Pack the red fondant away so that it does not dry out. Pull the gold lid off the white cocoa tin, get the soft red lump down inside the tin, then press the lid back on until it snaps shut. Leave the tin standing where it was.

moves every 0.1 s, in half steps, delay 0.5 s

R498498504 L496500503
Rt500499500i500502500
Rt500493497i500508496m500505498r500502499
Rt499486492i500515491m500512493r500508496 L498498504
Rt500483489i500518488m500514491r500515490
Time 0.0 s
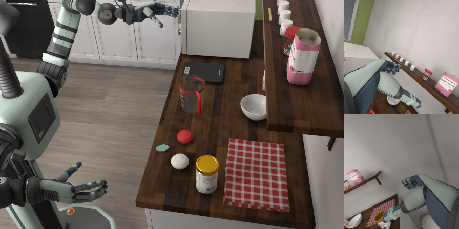C541 R445663384566521572574495433081t513490603i518589604m503590605r489590602e342696353 L494627517585523453450509414081t513510603i518411604m503411605r489410602e404631566

Rt498486489i500516488m500513490r500516489
Rt501492492i500507493m500511491
Rt501496495i500505494r500508494
Rt501498498
Ri500501499m500501500r500502499
R505504507497498501500i500500499r500500499 L498510499500502500500
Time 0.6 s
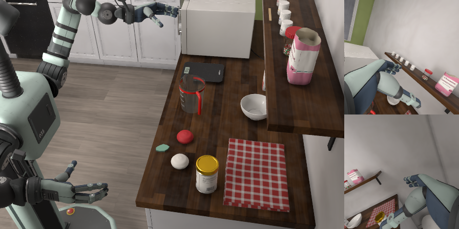C541 R445663384566521572574496433081t512473593i518606596m503603597r489603594e342696353 L494627517585523453450509414081t513510603i518411604m503411605r489410602e404631566

R518512514496498503500i500499500r500499500 L502526492501504503500
R537524523493496505500t500501501m500499500r500499500 L507550486503508504500
R554534534489492508500i500501500m500499501 L514572478502512505500
R568544543487490509500r500499501 L515588474502514505500
R577548548486490511500t500506504i500497502m500497501r500498502 L517596471504516506500
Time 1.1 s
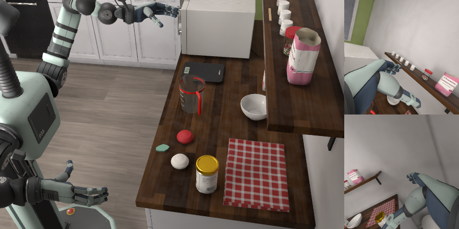C541 R445664384566522572574495433081t513469589i518609590m503611591r489611589e342696353 L494627517585523452449509414081t513510603i518411604m503411605r489410602e404631566

R578550549486490511500t500501501i500498501m500498501r500499501 L516598468505518507500
R577550548486490511500t500504503i500497502m500498501r500498502e575440507 L514600467503518508500
R577550548486490511500t500510506i500494504m500496502 L514598467503516508500
R576550550486490511500t500501501i500498502m500498502r500498502 L514598467504516506500e543540504
R577548548484490510500t500500501m500499500r500498502 L514600467505518507500
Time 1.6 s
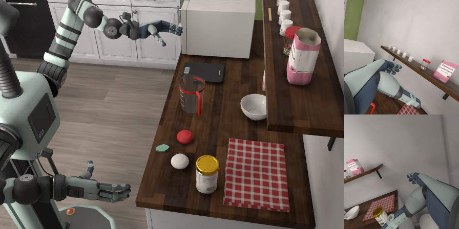C541 R460674393559533574579495439081t513471591i518609590m503609592r489609589e350684352 L497647510578528445440509420081t513510603i518411604m503411605r489410602e410636568

R578550549484490510500t500509505i500494503m500496502r500497502 L516600468504516509500
R578550549486490511500t500499500i500499502m500499502r500498501 L514598467503516508500
R577550548486490511500t500502501i500498502m500499501r500498501 L515598465504518506500
R577550548486490511500t500510504i500493503m500496502r500499501 L514600467504518506500
R578550549484490510500t500499499i500498501m500499500r500498502 L514598467504516506500
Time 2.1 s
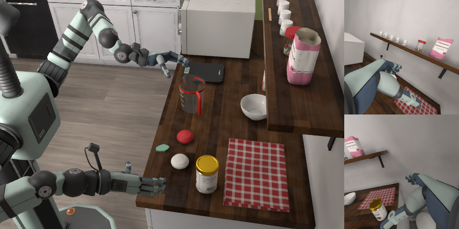C541 R481688405547549573585495448081t513476595i518605594m503605594r489606592e372669356 L502673500567535435428507431081t513510603i518411604m503411605r489410602e420645569

R578550551482492509500t500504502i500496502m500498501 L515598465504516506500
R574550553481492511500t500493497i500503499m500501501 L515600465503518508500
R565550558476494512500m500500501 L516598463503516508500
R553548563470496511500m500500501 L518596460504516506500e541550463
R539542565466498510500 L520590452504514504500e544552448
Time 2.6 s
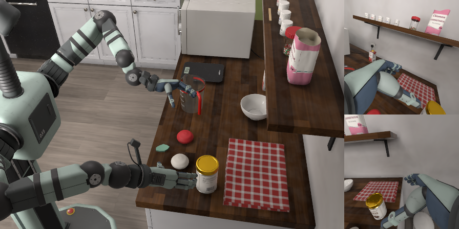C541 R503702418534563570590498457081t513484599i517598598m503601597r490604594e397664369 L506700491554542427419504442081t513510603i518411604m503411605r489410602e430656567

R526538563466500510500 L523586446503510504500e542552439
R520534557467500508500 L524576438501506503500e541554429
R517530551470502507500 L525566437
R513524540475502505500 L521548446
R507518530482500504500 L515532461
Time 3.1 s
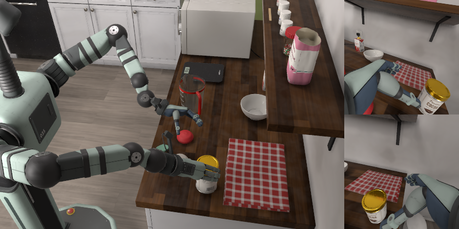C541 R519716433523580555593498463081t513478597i518601597m503602598r490602595e418663393 L512726480541548422411501454081t513510603i518411604m503411605r489410602e441668559

R500508518490500502500 L507516477
hold
R496498498498500499500
hold
L498498499
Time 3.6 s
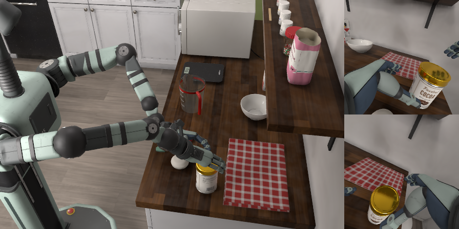C541 R524724445518593534593495463081t513478597i518601597m503602598r490602595e426665416 L518742466538549421410500457081t513510603i518411604m503411605r489410602e448679543

hold
hold
R494498499
R492496498 L494496499
R492496498
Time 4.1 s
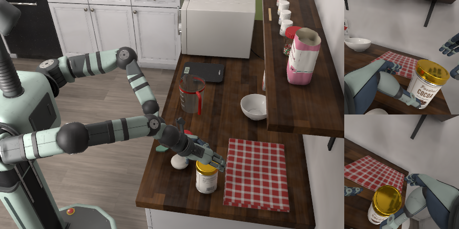C541 R524725446518593531593495463081t513478597i518601597m503602598r490602595e426666417 L519743465538548421410500457081t513510603i518411604m503411605r489410602e448680542

hold
hold
hold
R497508505 L500504487
R499518511t500502501i500499501m500498501r500498501 L503508472
R502526514t500504502m500499501 L506514461
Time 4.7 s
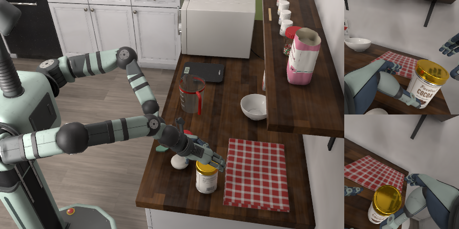C541 R523725446518593531593495463081t513478597i518601597m503602598r490602595e426665417 L518743465538548421410500457081t513510603i518411604m503411605r489410602e448680542

R503526513t500510504i500495502m500497501r500496503 L511518461
R501526512t500502502i500498502m500498502r500497502 L513520462
R500524509t500502501i500498501m500499500r500495503 L515518463
R500520509t500510503i500494502m500496501 L512516468
R499518506t500498499i500498501m500498501 L508512475
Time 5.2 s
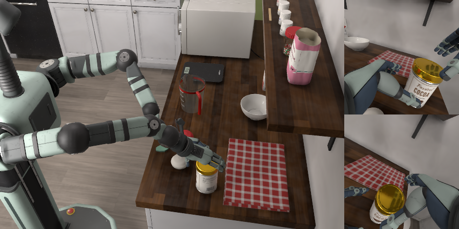C541 R524728448518593531593495463081t513479597i517600598m503601599r490601596e427668419 L519744460538548421410500457081t513510603i518411604m503411605r489410602e449682537

R498512504t500499500i500498502m500497503 L503506486
Rt501500500i500501500m500501500 L498502495
R496498500t500519504i500491503m500495501
Rt500499500i500498501m500498501r500498501 Lt500499501i500502501m500502500r500502500
Rt500498501i500497503m500495504r500495503 Lt500495501i500505501m500505500r500505500
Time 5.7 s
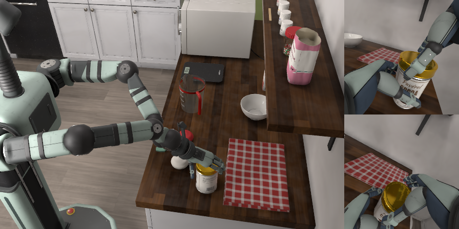C541 R525734451518593531593495463081t512488601i517594600m503597600r490596599e428672422 L523749451538548421410500457081t513510603i518411604m503411605r489410602e450688527

Rt500490497i500496502m500493503r500491503 Lt500492501i500508501m500508500r500508500
Ri500491503m500490503r500489502 Lt500492501i500499500m500510500r500510500
Ri500490502m500489501r500489501 Lt500494500i500496499m500505500r500505500
Ri500504499m500490501r500490500 Lt500499500i500501500m500500501r500504500
Rt500503501i500496501m500499500r500496500 Lt500485501i500513502m500504500r500502500
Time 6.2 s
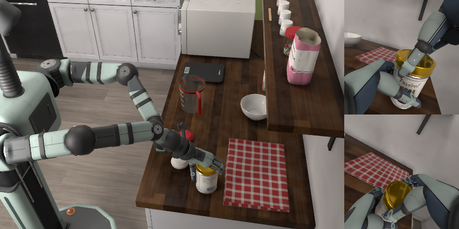C541 R525735451518593531593495463081t513489602i517592603m503594603r490593600e429673422 L523750450538548421410500457081t513508604i518413605m503413605r490412602e450689526

Rt500517504i500488502m500497500r500498500 Lt501469500i500519502m500509500
Rt501531504i500477502m500493500r500495500 Lt503456496i499522501m500511499
Rt501535502i500478501m500490500r500494500
Rt501532502i499479501m500489500r500493500 Lt503459495m500511500r500506500
Rt501534502i498477500m500487500r501493500
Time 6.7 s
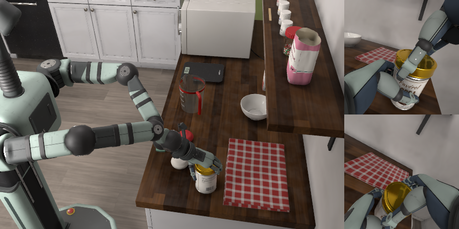C541 R525735451518593531593495463081t513484600i517587605m503582605r490579602e429673422 L523750451538548421410500457074t512504604i518416606m503418606r490422602e450689527

hold
Rr501493500
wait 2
R496496498
R496492498
R496490498
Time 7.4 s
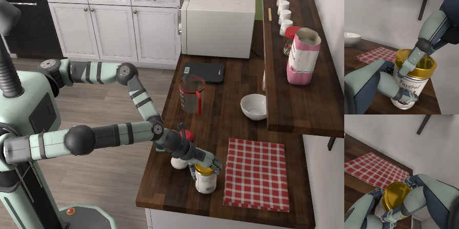C541 R525735451517593532593495464078t513490603i518580606m503582605r489579602e429673422 L523750450537549421410500457070t513501605i517418606m503419605r489422602e450689527

R496490500
R496488500
R496486500
R496484498
R496484498
R495490497t499534501m501487499r501492501
R496492500
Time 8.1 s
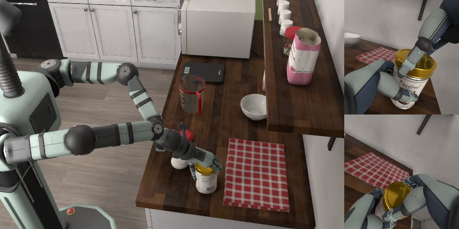C541 R525734451517593531593495464079t513490603i518581606m503582605r489579602e428672422 L523750450537548421410500457070t513501605i518418606m503419605r489422602e450689527

R496486500
R496478500
R496472500t497533501r502493500
R496472500 Lt501461495i500520501m501513500r501507501
R496482500
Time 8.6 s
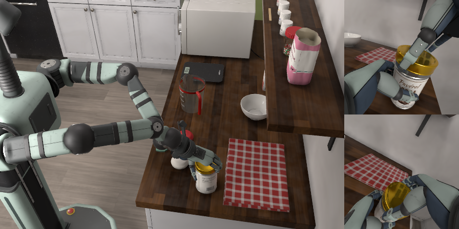C541 R525732451518593531593495463078t514491603i518580606m503582605r489579602e428671422 L523750450538549421410500457070t513500605i517418606m503419605r489422602e450689526

hold
hold
R491498482503500499500 Lt500470498i500515501m501510500r500504500
R485496463505500498500t497532501m502487500 Lt500490501i500505501m500503500r500501500
R482492444509500496500 Lt500501500i500499500m500499500r500499500
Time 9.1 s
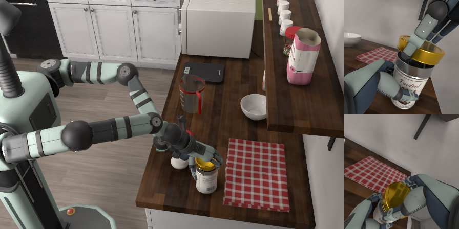C541 R525726451518593531593495463078t513491603i518580606m503582605r489579602e427668422 L524750450538549421410500457070t514500605i517418606m503419605r489422602e450689526

R480492434512500495500 L495496502
R478494428513500496500e481502419 L491488513i500499500m500499500r500499500
R477494430511500496500e478508424 L485480526t500500501m500499500r500499500
R477494430511500496500e475508429 L480472539t500502500i500498500m500497500r500497500
R478492433512498495500 L476466548t500506499i500496499m500493500r500491500
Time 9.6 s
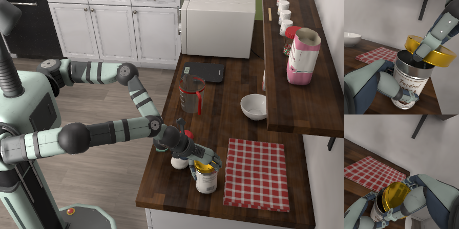C541 R524726445519592534593495463078t512491603i518580606m504582606r489580602e426666414 L524750450538549421410500457072t513502605i518417605m503418605r489421602e450689526

R478492433512498495500 L476466553t500506498i500496499r500491500
R479494435511500496500 L473470554r500493500
R482496446510500498500 L469480561503496499500t499503499
R489498461508500497500 L467488570507492499500
R492498480 L465498583509490500500
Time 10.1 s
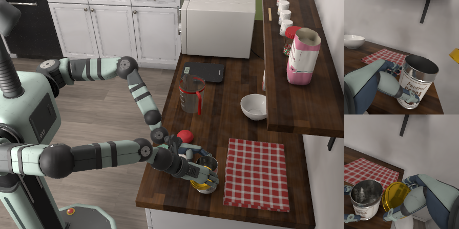C541 R519724426523587544593495463078t512491603i518580606m504583606r489580602e419665393 L520745458538548421410500456079t513505605i518413605m503414605r489417602e449683535

Rt499531501r502492501 L460504592510488498500
L458508595510486498500
L458508595510486498500
L457506593513486497500e471498562
L457506593513486497500
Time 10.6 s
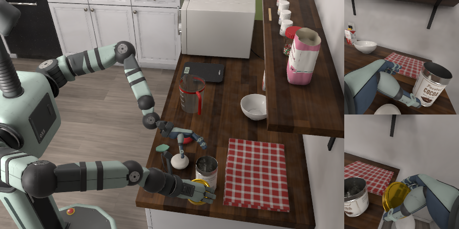C541 R516723414525583551593495462078t512491603i518580606m504583606r489580602e413667383 L512741475542551425412502452081t513510603i518411604m503410605r489410602e446675550

L457508593512486499500
L460508592510486498500
Rt500530501i497476499m500486499r502493500 L465510583510488498500
L472516569510490498500
R498498499 L487522538
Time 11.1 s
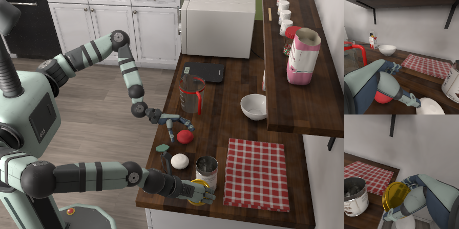C541 R516723414525583551593495463078t512491603i518580606m504583606r490580603e413667383 L502743500552557437419509442081t513510603i518411604m503410605r489410602e438673567

L501526512503496499500
L505518498
hold
hold
hold
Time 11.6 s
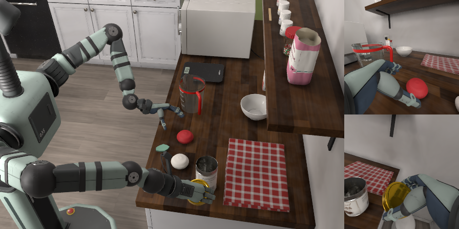C541 R516723414525583550593495463078t513491603i517580605m503582605r490580602e413667383 L495747520558562447425515435081t513510603i518411604m503410605r489410602e432672575

hold
hold
Rt498529501i498476500r502492500 L505508491
L514516482t500499500i500501500m500501500r500501500
L522520475
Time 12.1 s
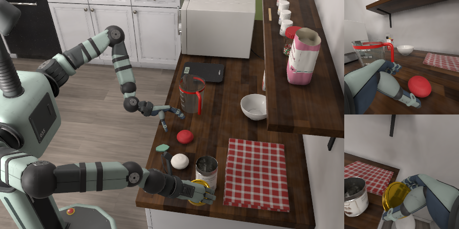C541 R516723414525583551593495463078t513491603i517580605m503582605r490580602e413667383 L496749519559562448426515435081t513510603i518411604m503410605r489410602e433673574

L524522474t500498501i500501500m500502500r500502500
L523524476i500501501m500503500r500502500
Rt497529501m502486500 L521524477t500497501i500502501m500504500r500503500
L516520481
L514516485
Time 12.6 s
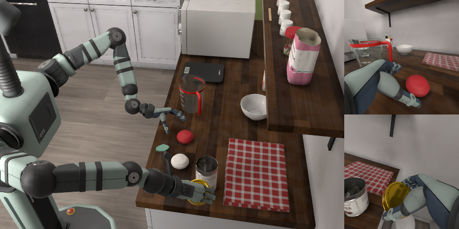C541 R516723414525583551593495463078t513491603i517580605m503582605r490580602e413667383 L499752516559562448426515435081t513509603i518412605m503411605r489411602e436676571

L508510493i500501500
hold
hold
Lt500498500i500501500m500502500r500501500
Rt496528501 Lt500495500i500505500m500505500r500504500
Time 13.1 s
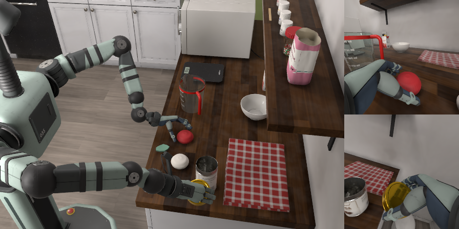C541 R516723414525583551593495463078t513491603i517580605m504582606r490580602e413667383 L505758511559562448426515435079t513506604i518414605m503415605r489414603e441681565

Lt500492500i500508500m500508500r500507500
Lt500490500i500510500m500510500r500510500
Lt500489500i500510500m500512500r500511500
Lt500488500i500511500m500512500r500511500
Lt499500500i500511500m500505500r500511500
Li500511500m500498500r500511500
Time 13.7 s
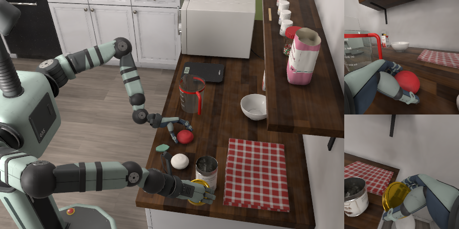C541 R516723414525583551593495463078t513491603i517580605m504582606r490580602e413667383 L505759510559562448426515435069t513501605i518420606m503419605r489418602e441682564

Lt500494500i500501500m500501500r500503499
Lt500487500i500501499m500502499
hold
Li500502500
L497498501t499489500i500503500m501504500r500503500
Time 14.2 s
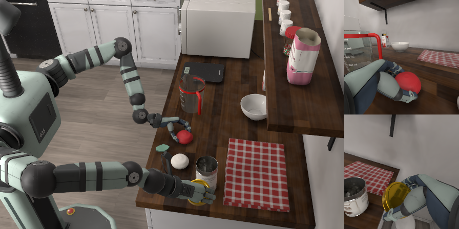C541 R516723414525583551593495463078t512491603i517580605m504582606r490580602e413667383 L505759511559562448426516435059t513500604i518431606m503426606r489431603e441682564

Li500504500
Rt498528502i498475500r502491501
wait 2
Ri498476500r502493500 L499498502
Lt500490500
Rt499529502i498477500m501488500 L499498502
Lr501503500
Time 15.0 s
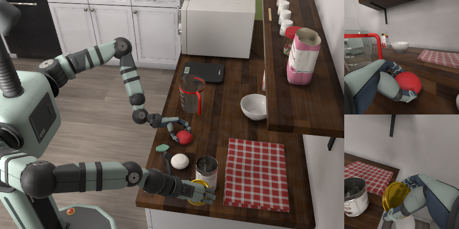C541 R516723414525583551593495463078t512491603i517580605m504582606r490580602e413667383 L505759510559562448426515435055t513496604i518430605m504426605r489431602e441682564

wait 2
L498482499
L500464496m500503500
L501446489
L503436481502502501500i500503500
L507432463504506502500
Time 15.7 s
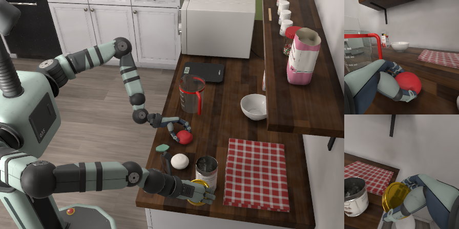C541 R516723414525583551593495463078t512490603i518580606m504582606r490579603e413667383 L505759511559562448426515435054t513495604i518431605m504427605r489431602e441682564

L514430446504508504500t500490500r500503500
L520430434506510505500m500504500
L522430426508512506500i499503500
L522430421508512506500
L522430421508512506500
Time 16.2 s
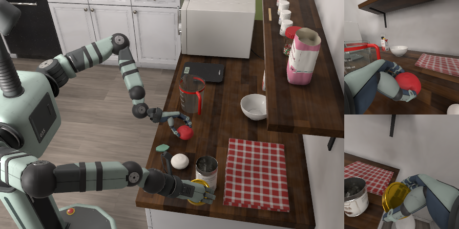C541 R516723414525583550593495463078t512490603i518580606m504582606r490579603e413667383 L507746506557563447425516436053t513495604i518431605m504427605r489431602e438679568

Rt500529502m500488499 L522432421510512507500i500503500
L521438419513512509500
L525448412517514511500
L527464406521516511500r500503500
L526482408525516513500
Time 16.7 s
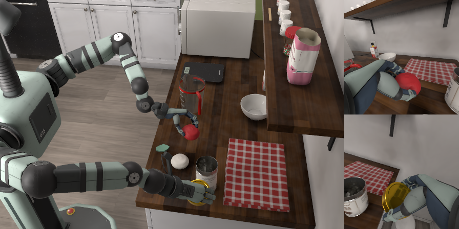C541 R516723414525583551593495463078t512490603i518580606m504582606r490579603e413667383 L513728487548569446418515445051t513494605i517432605m503428606r489432602e443671556

L524496413527516514500
L520504425525514513500
L518504437524512510500
L514502455519510507500
L508498471512506504500
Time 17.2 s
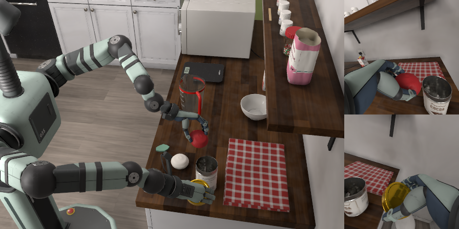C541 R516723414525583551593495463078t513490603i517580606m503581606r490579602e413666383 L519718464534582453410514459051t513493605i518432605m503428606r489432603e445664531

L502498487
L498498499500502500500
hold
hold
Lr501503500
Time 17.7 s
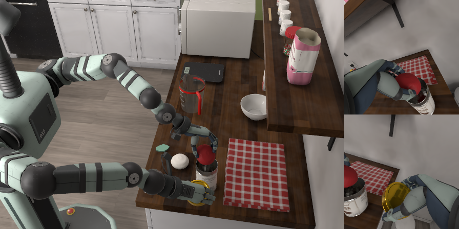C541 R516723414525583551593495463078t513490603i517580606m503581606r490579602e413666383 L524720448522592467405512471050t514493605i518432605m503428606r489432603e442667506

hold
hold
L494496504i500503499
Rt498529502m502488500r502493501 L495496506
Lt499491499
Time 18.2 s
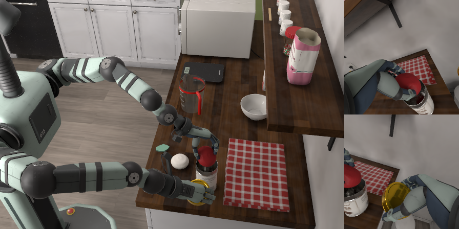C541 R516723414525583551593495463078t513490603i517580606m503581606r490579602e413666383 L524720448521592467405512472050t514493605i518432605m503428606r489432603e442668505

Lm500503499
L496498503i500503500m500504499r500504499
Ri498476499m501488499r502494500 L496504503
L496516503
L497524505t500491500i500503500
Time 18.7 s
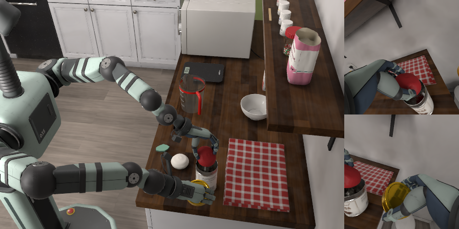C541 R516723414525583551593495463078t513490603i517580606m503581606r490579603e413666383 L524720448521592467405512472049t514493605i518433605m503428606r489432603e442668505

L497526505m500504500
L497526505
L496524504
L496518504t499492499i500501500m500502499r501502500
Lt499499500i500496501m500498500r501496500
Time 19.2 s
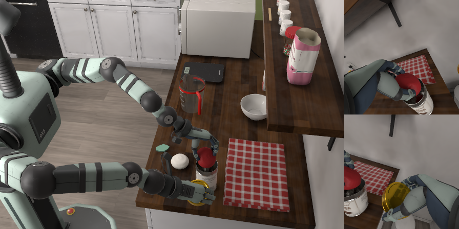C541 R516723414525583551593495463078t513490603i517579606m504581606r490579603e413666383 L524723448521592467405512472048t513492604i518434605m503429605r489433602e443669505

L496500503t499506500i500490500m500494500r501490500
Lt499508500i500488500m500493500r500489500
Lt500508500m500494500r500491500
Lt500504500i500496500m500497500r500496500
hold
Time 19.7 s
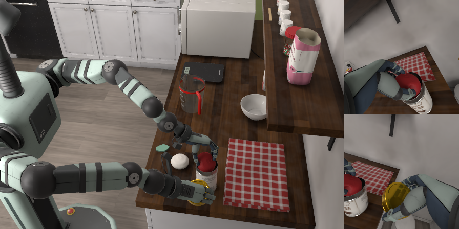C541 R516723414525583551593495463078t513490603i517579606m504581606r490579603e413666383 L524728448521592467405512472049t513492605i518433605m503428605r489432602e444672506

hold
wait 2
L495482511
L491464518498498499500t500501500i500499500m500499500r500499500e503488517
L483454534494496499500
R497498505498500499500 L473458549487494498500t500503500i500497500m500497500r500497500
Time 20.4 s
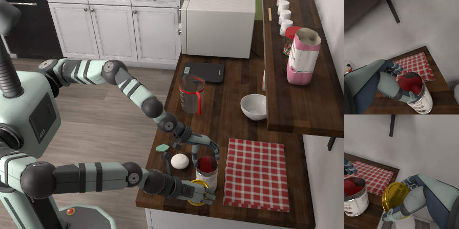C541 R516723414525583551593495463078t513490603i517579606m504581606r490579603e413666383 L524728448521592467405512472066t512500605i518421606m503421605r490421603e443672505

R502496519495500502500 L461468568478490495500
R505498534488500505500 L450482580471488492500t500502500
R511496553483500507500 L446488585468486493500t500503500i500497500m500496500r500497500
R515496564480500508500 L444490584467486494500m500497500
R518496567479500510500t497529502 L443490581468484493500t500504500i500496500m500495500r500495500
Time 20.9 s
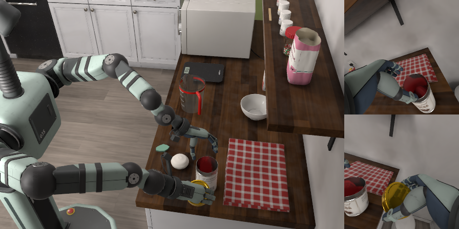C541 R516723414525583550593495463078t513490603i517579606m504581606r490579603e413667383 L521720454523590464406512469069t512502605i518420606m503420605r490420603e445666515

R518498567478502512500 L444492579468484493500m500498500r500497500
R516500566479502510500 L447494574470486494500t500504499i500497499m500496500r500496499
R517502564480500508500 L453494566471488494500t500502500i500499500m500498500r500498499
R514504556486500506500 L464494549479492496500t500503499i500497499m500497500r500497500e476524564
R510508550491500504500 L475496532486494497500r500498500
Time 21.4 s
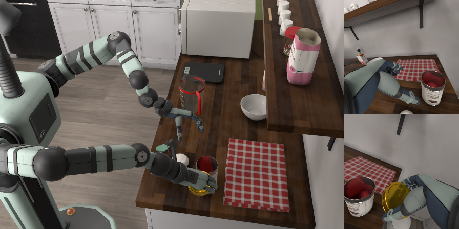C541 R519723426519590538593496463078t513490603i517579606m504581606r490579603e420663398 L508716474535575444411507454079t512506605i518415605m503415606r489415603e443664548

R509510540 L487498513
R509512536498500499500
R506510532 L497498496
R503510529
hold
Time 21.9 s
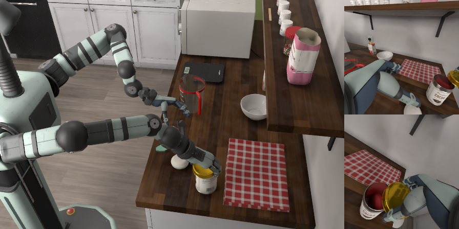C541 R524725442512596524593497463078t512490603i517579606m504581606r490579603e427667421 L499714490544559433416500445081t512510603i518412605m503411606r489410602e436668567

R496500504
R495498497
hold
hold
hold
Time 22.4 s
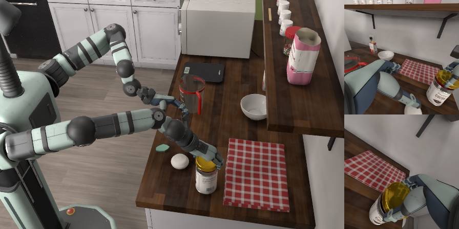C541 R526727451512596524593497463078t512490603i517579606m504581606r490579603e428672431 L498715490545559432417500445081t512511603i518411604m503411606r489410602e436668568

L497498496
R494500495 L498498495
hold
hold
hold
R494498499t499529502
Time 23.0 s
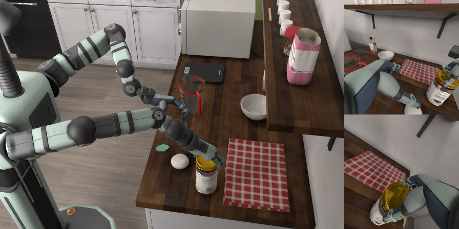C541 R526727451513596524593497463078t512490603i517579606m504581606r490579603e428672431 L498715490544559432417500445081t512511603i518411604m503411606r489410602e436668568

R494500499499500502500
R495504497496500503500
R496508498496500504500
R496510500497500505500
R496514500498500504500
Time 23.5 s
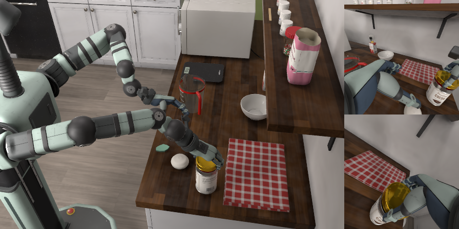C541 R526728450513596524593497463078t512490603i517579606m504581606r490579603e428672431 L498714490544559432417500445081t512511603i518411604m503411606r489410602e436668568

R495518497
R492522498
R491522495
R493530496
R495534497
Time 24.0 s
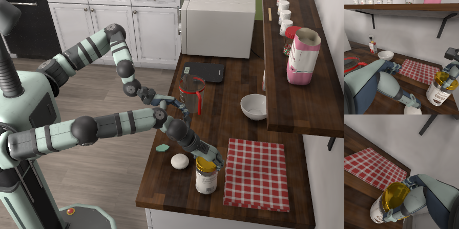C541 R526730450509597521593499463078t512490603i517579606m504581606r490579603e429678436 L498715490544559432417500445081t512511603i518411604m503411606r489410602e436668568

R496536500499500502500
R496522500
R491526500501500503500
hold
hold
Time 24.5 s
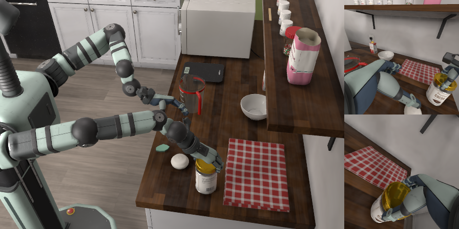C541 R526734450509597521593499463078t514490603i518580605m504581606r490579603e429680436 L498714490545559432417500445081t512511603i518411604m503411606r489410602e436668568

hold
Rt500536501i499478500m500489500r500496500
R492520498t500520503i500488501m500494500r500498500
R491512500t500502500i500499500m500499500r500499500
R492504498t500499500i499500500m501500500r501500500
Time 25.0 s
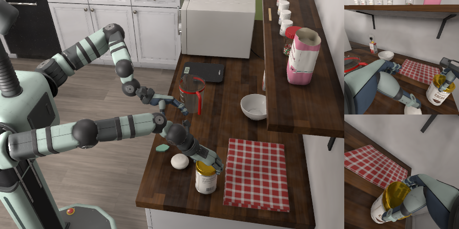C541 R526735450511597520593498463078t514490603i518580605m504581606r490579603e429681436 L498714490545559432417500445081t512511603i518411604m503411606r489410602e436668568

R494500499t499499500
R495496497t499499500i499500500m500500501r500501500
Rm500501500
R492496498t500498499i500504500m500505500r500505501
Rt499497499i500510498m500508499r500508500
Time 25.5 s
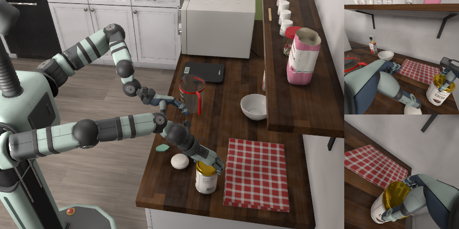C541 R526735450509597521593499463081t515489603i518582605m504583605r490580602e429681436 L498715489544559432417500445081t512511603i518411604m503411606r489410602e436669568

R492488494t499495497i500512496m500510497r500513497
R491474491t498493496i500511495m500511495r500512495
R489458486t498495496i500509495m500509495r500510495
R486450484503502499500t500498498r500507496
R480454474509504496500
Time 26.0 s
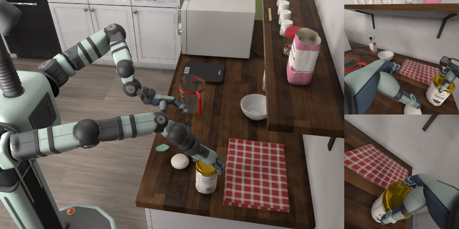C541 R526735451508597521593500463081t514484601i518586605m504588605r490585603e429681437 L498714490544559432417500445081t512511603i518411604m503411606r489410602e436668568

R471464465518506491500e489446402
R465470458524508488500e480458380
R461476453528510485500
R458480454530510484500
R456482458532510485500
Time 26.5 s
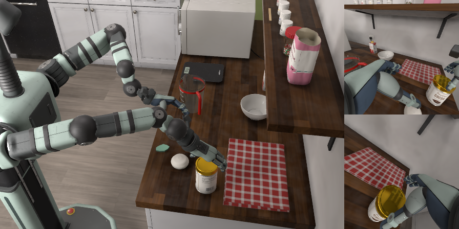C541 R525725447510597523592500462081t513479598i518599598m504600600r490600597e428670430 L498714490544559432417500445081t512511603i518411604m503411606r489410602e436668568

R458482459530510484500
R459482457530510484500
R462484456530510486500
R464486460529510488500
R469488469524508488500
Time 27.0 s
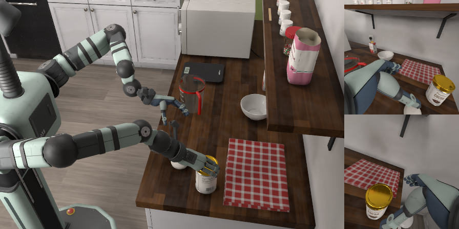C541 R516719436525586545589498454081t513479597i518600598m504600600r490600596e419662398 L498714489544559432417500445081t512511603i518411604m503411606r489410602e436668568

R478492478518506491500
R486494488510504494500
R493496496
hold
hold
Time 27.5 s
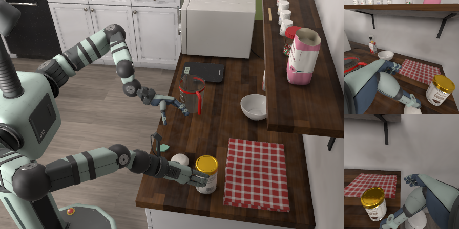C541 R508714426540568561584499445081t513479597i518600598m504600600r490600596e407666377 L498714489544559432417500445081t512511603i518411604m503411606r489410602e436669568

hold
hold
hold
R499500502
R501500503
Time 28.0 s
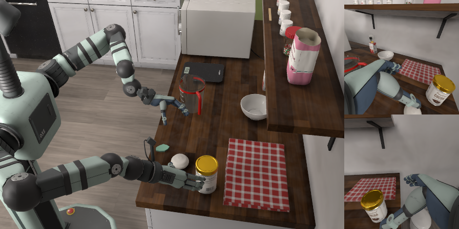C541 R506713425543564563583500444081t513479597i518600598m504600600r490600596e405667374 L498714489544559432417500445081t512511603i518411604m503411606r489410602e436669568

hold
hold
hold
hold
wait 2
R497498501
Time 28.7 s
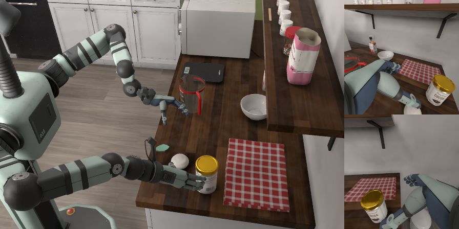C541 R507714425543564563583500444081t513479597i518600598m504600600r490600596e405667374 L498714489544559432417500445081t512511603i518411604m503411606r489410602e436669568

hold
hold
hold
hold
hold
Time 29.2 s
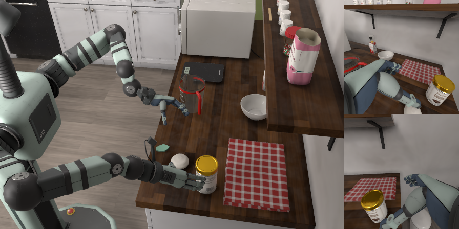C541 R507714425543564563583500444081t513479597i518600598m504600600r490600596e405667374 L498714489544559432417500445081t512511603i518411604m503411606r489410602e436669568

hold
hold
hold
hold
hold
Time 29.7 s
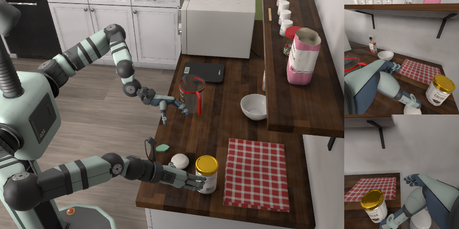C541 R507714425543564563583500444081t513479597i518600598m504600600r490600596e405667374 L498714489544559432417500445081t512511603i518411604m503411606r489410602e436669568

done
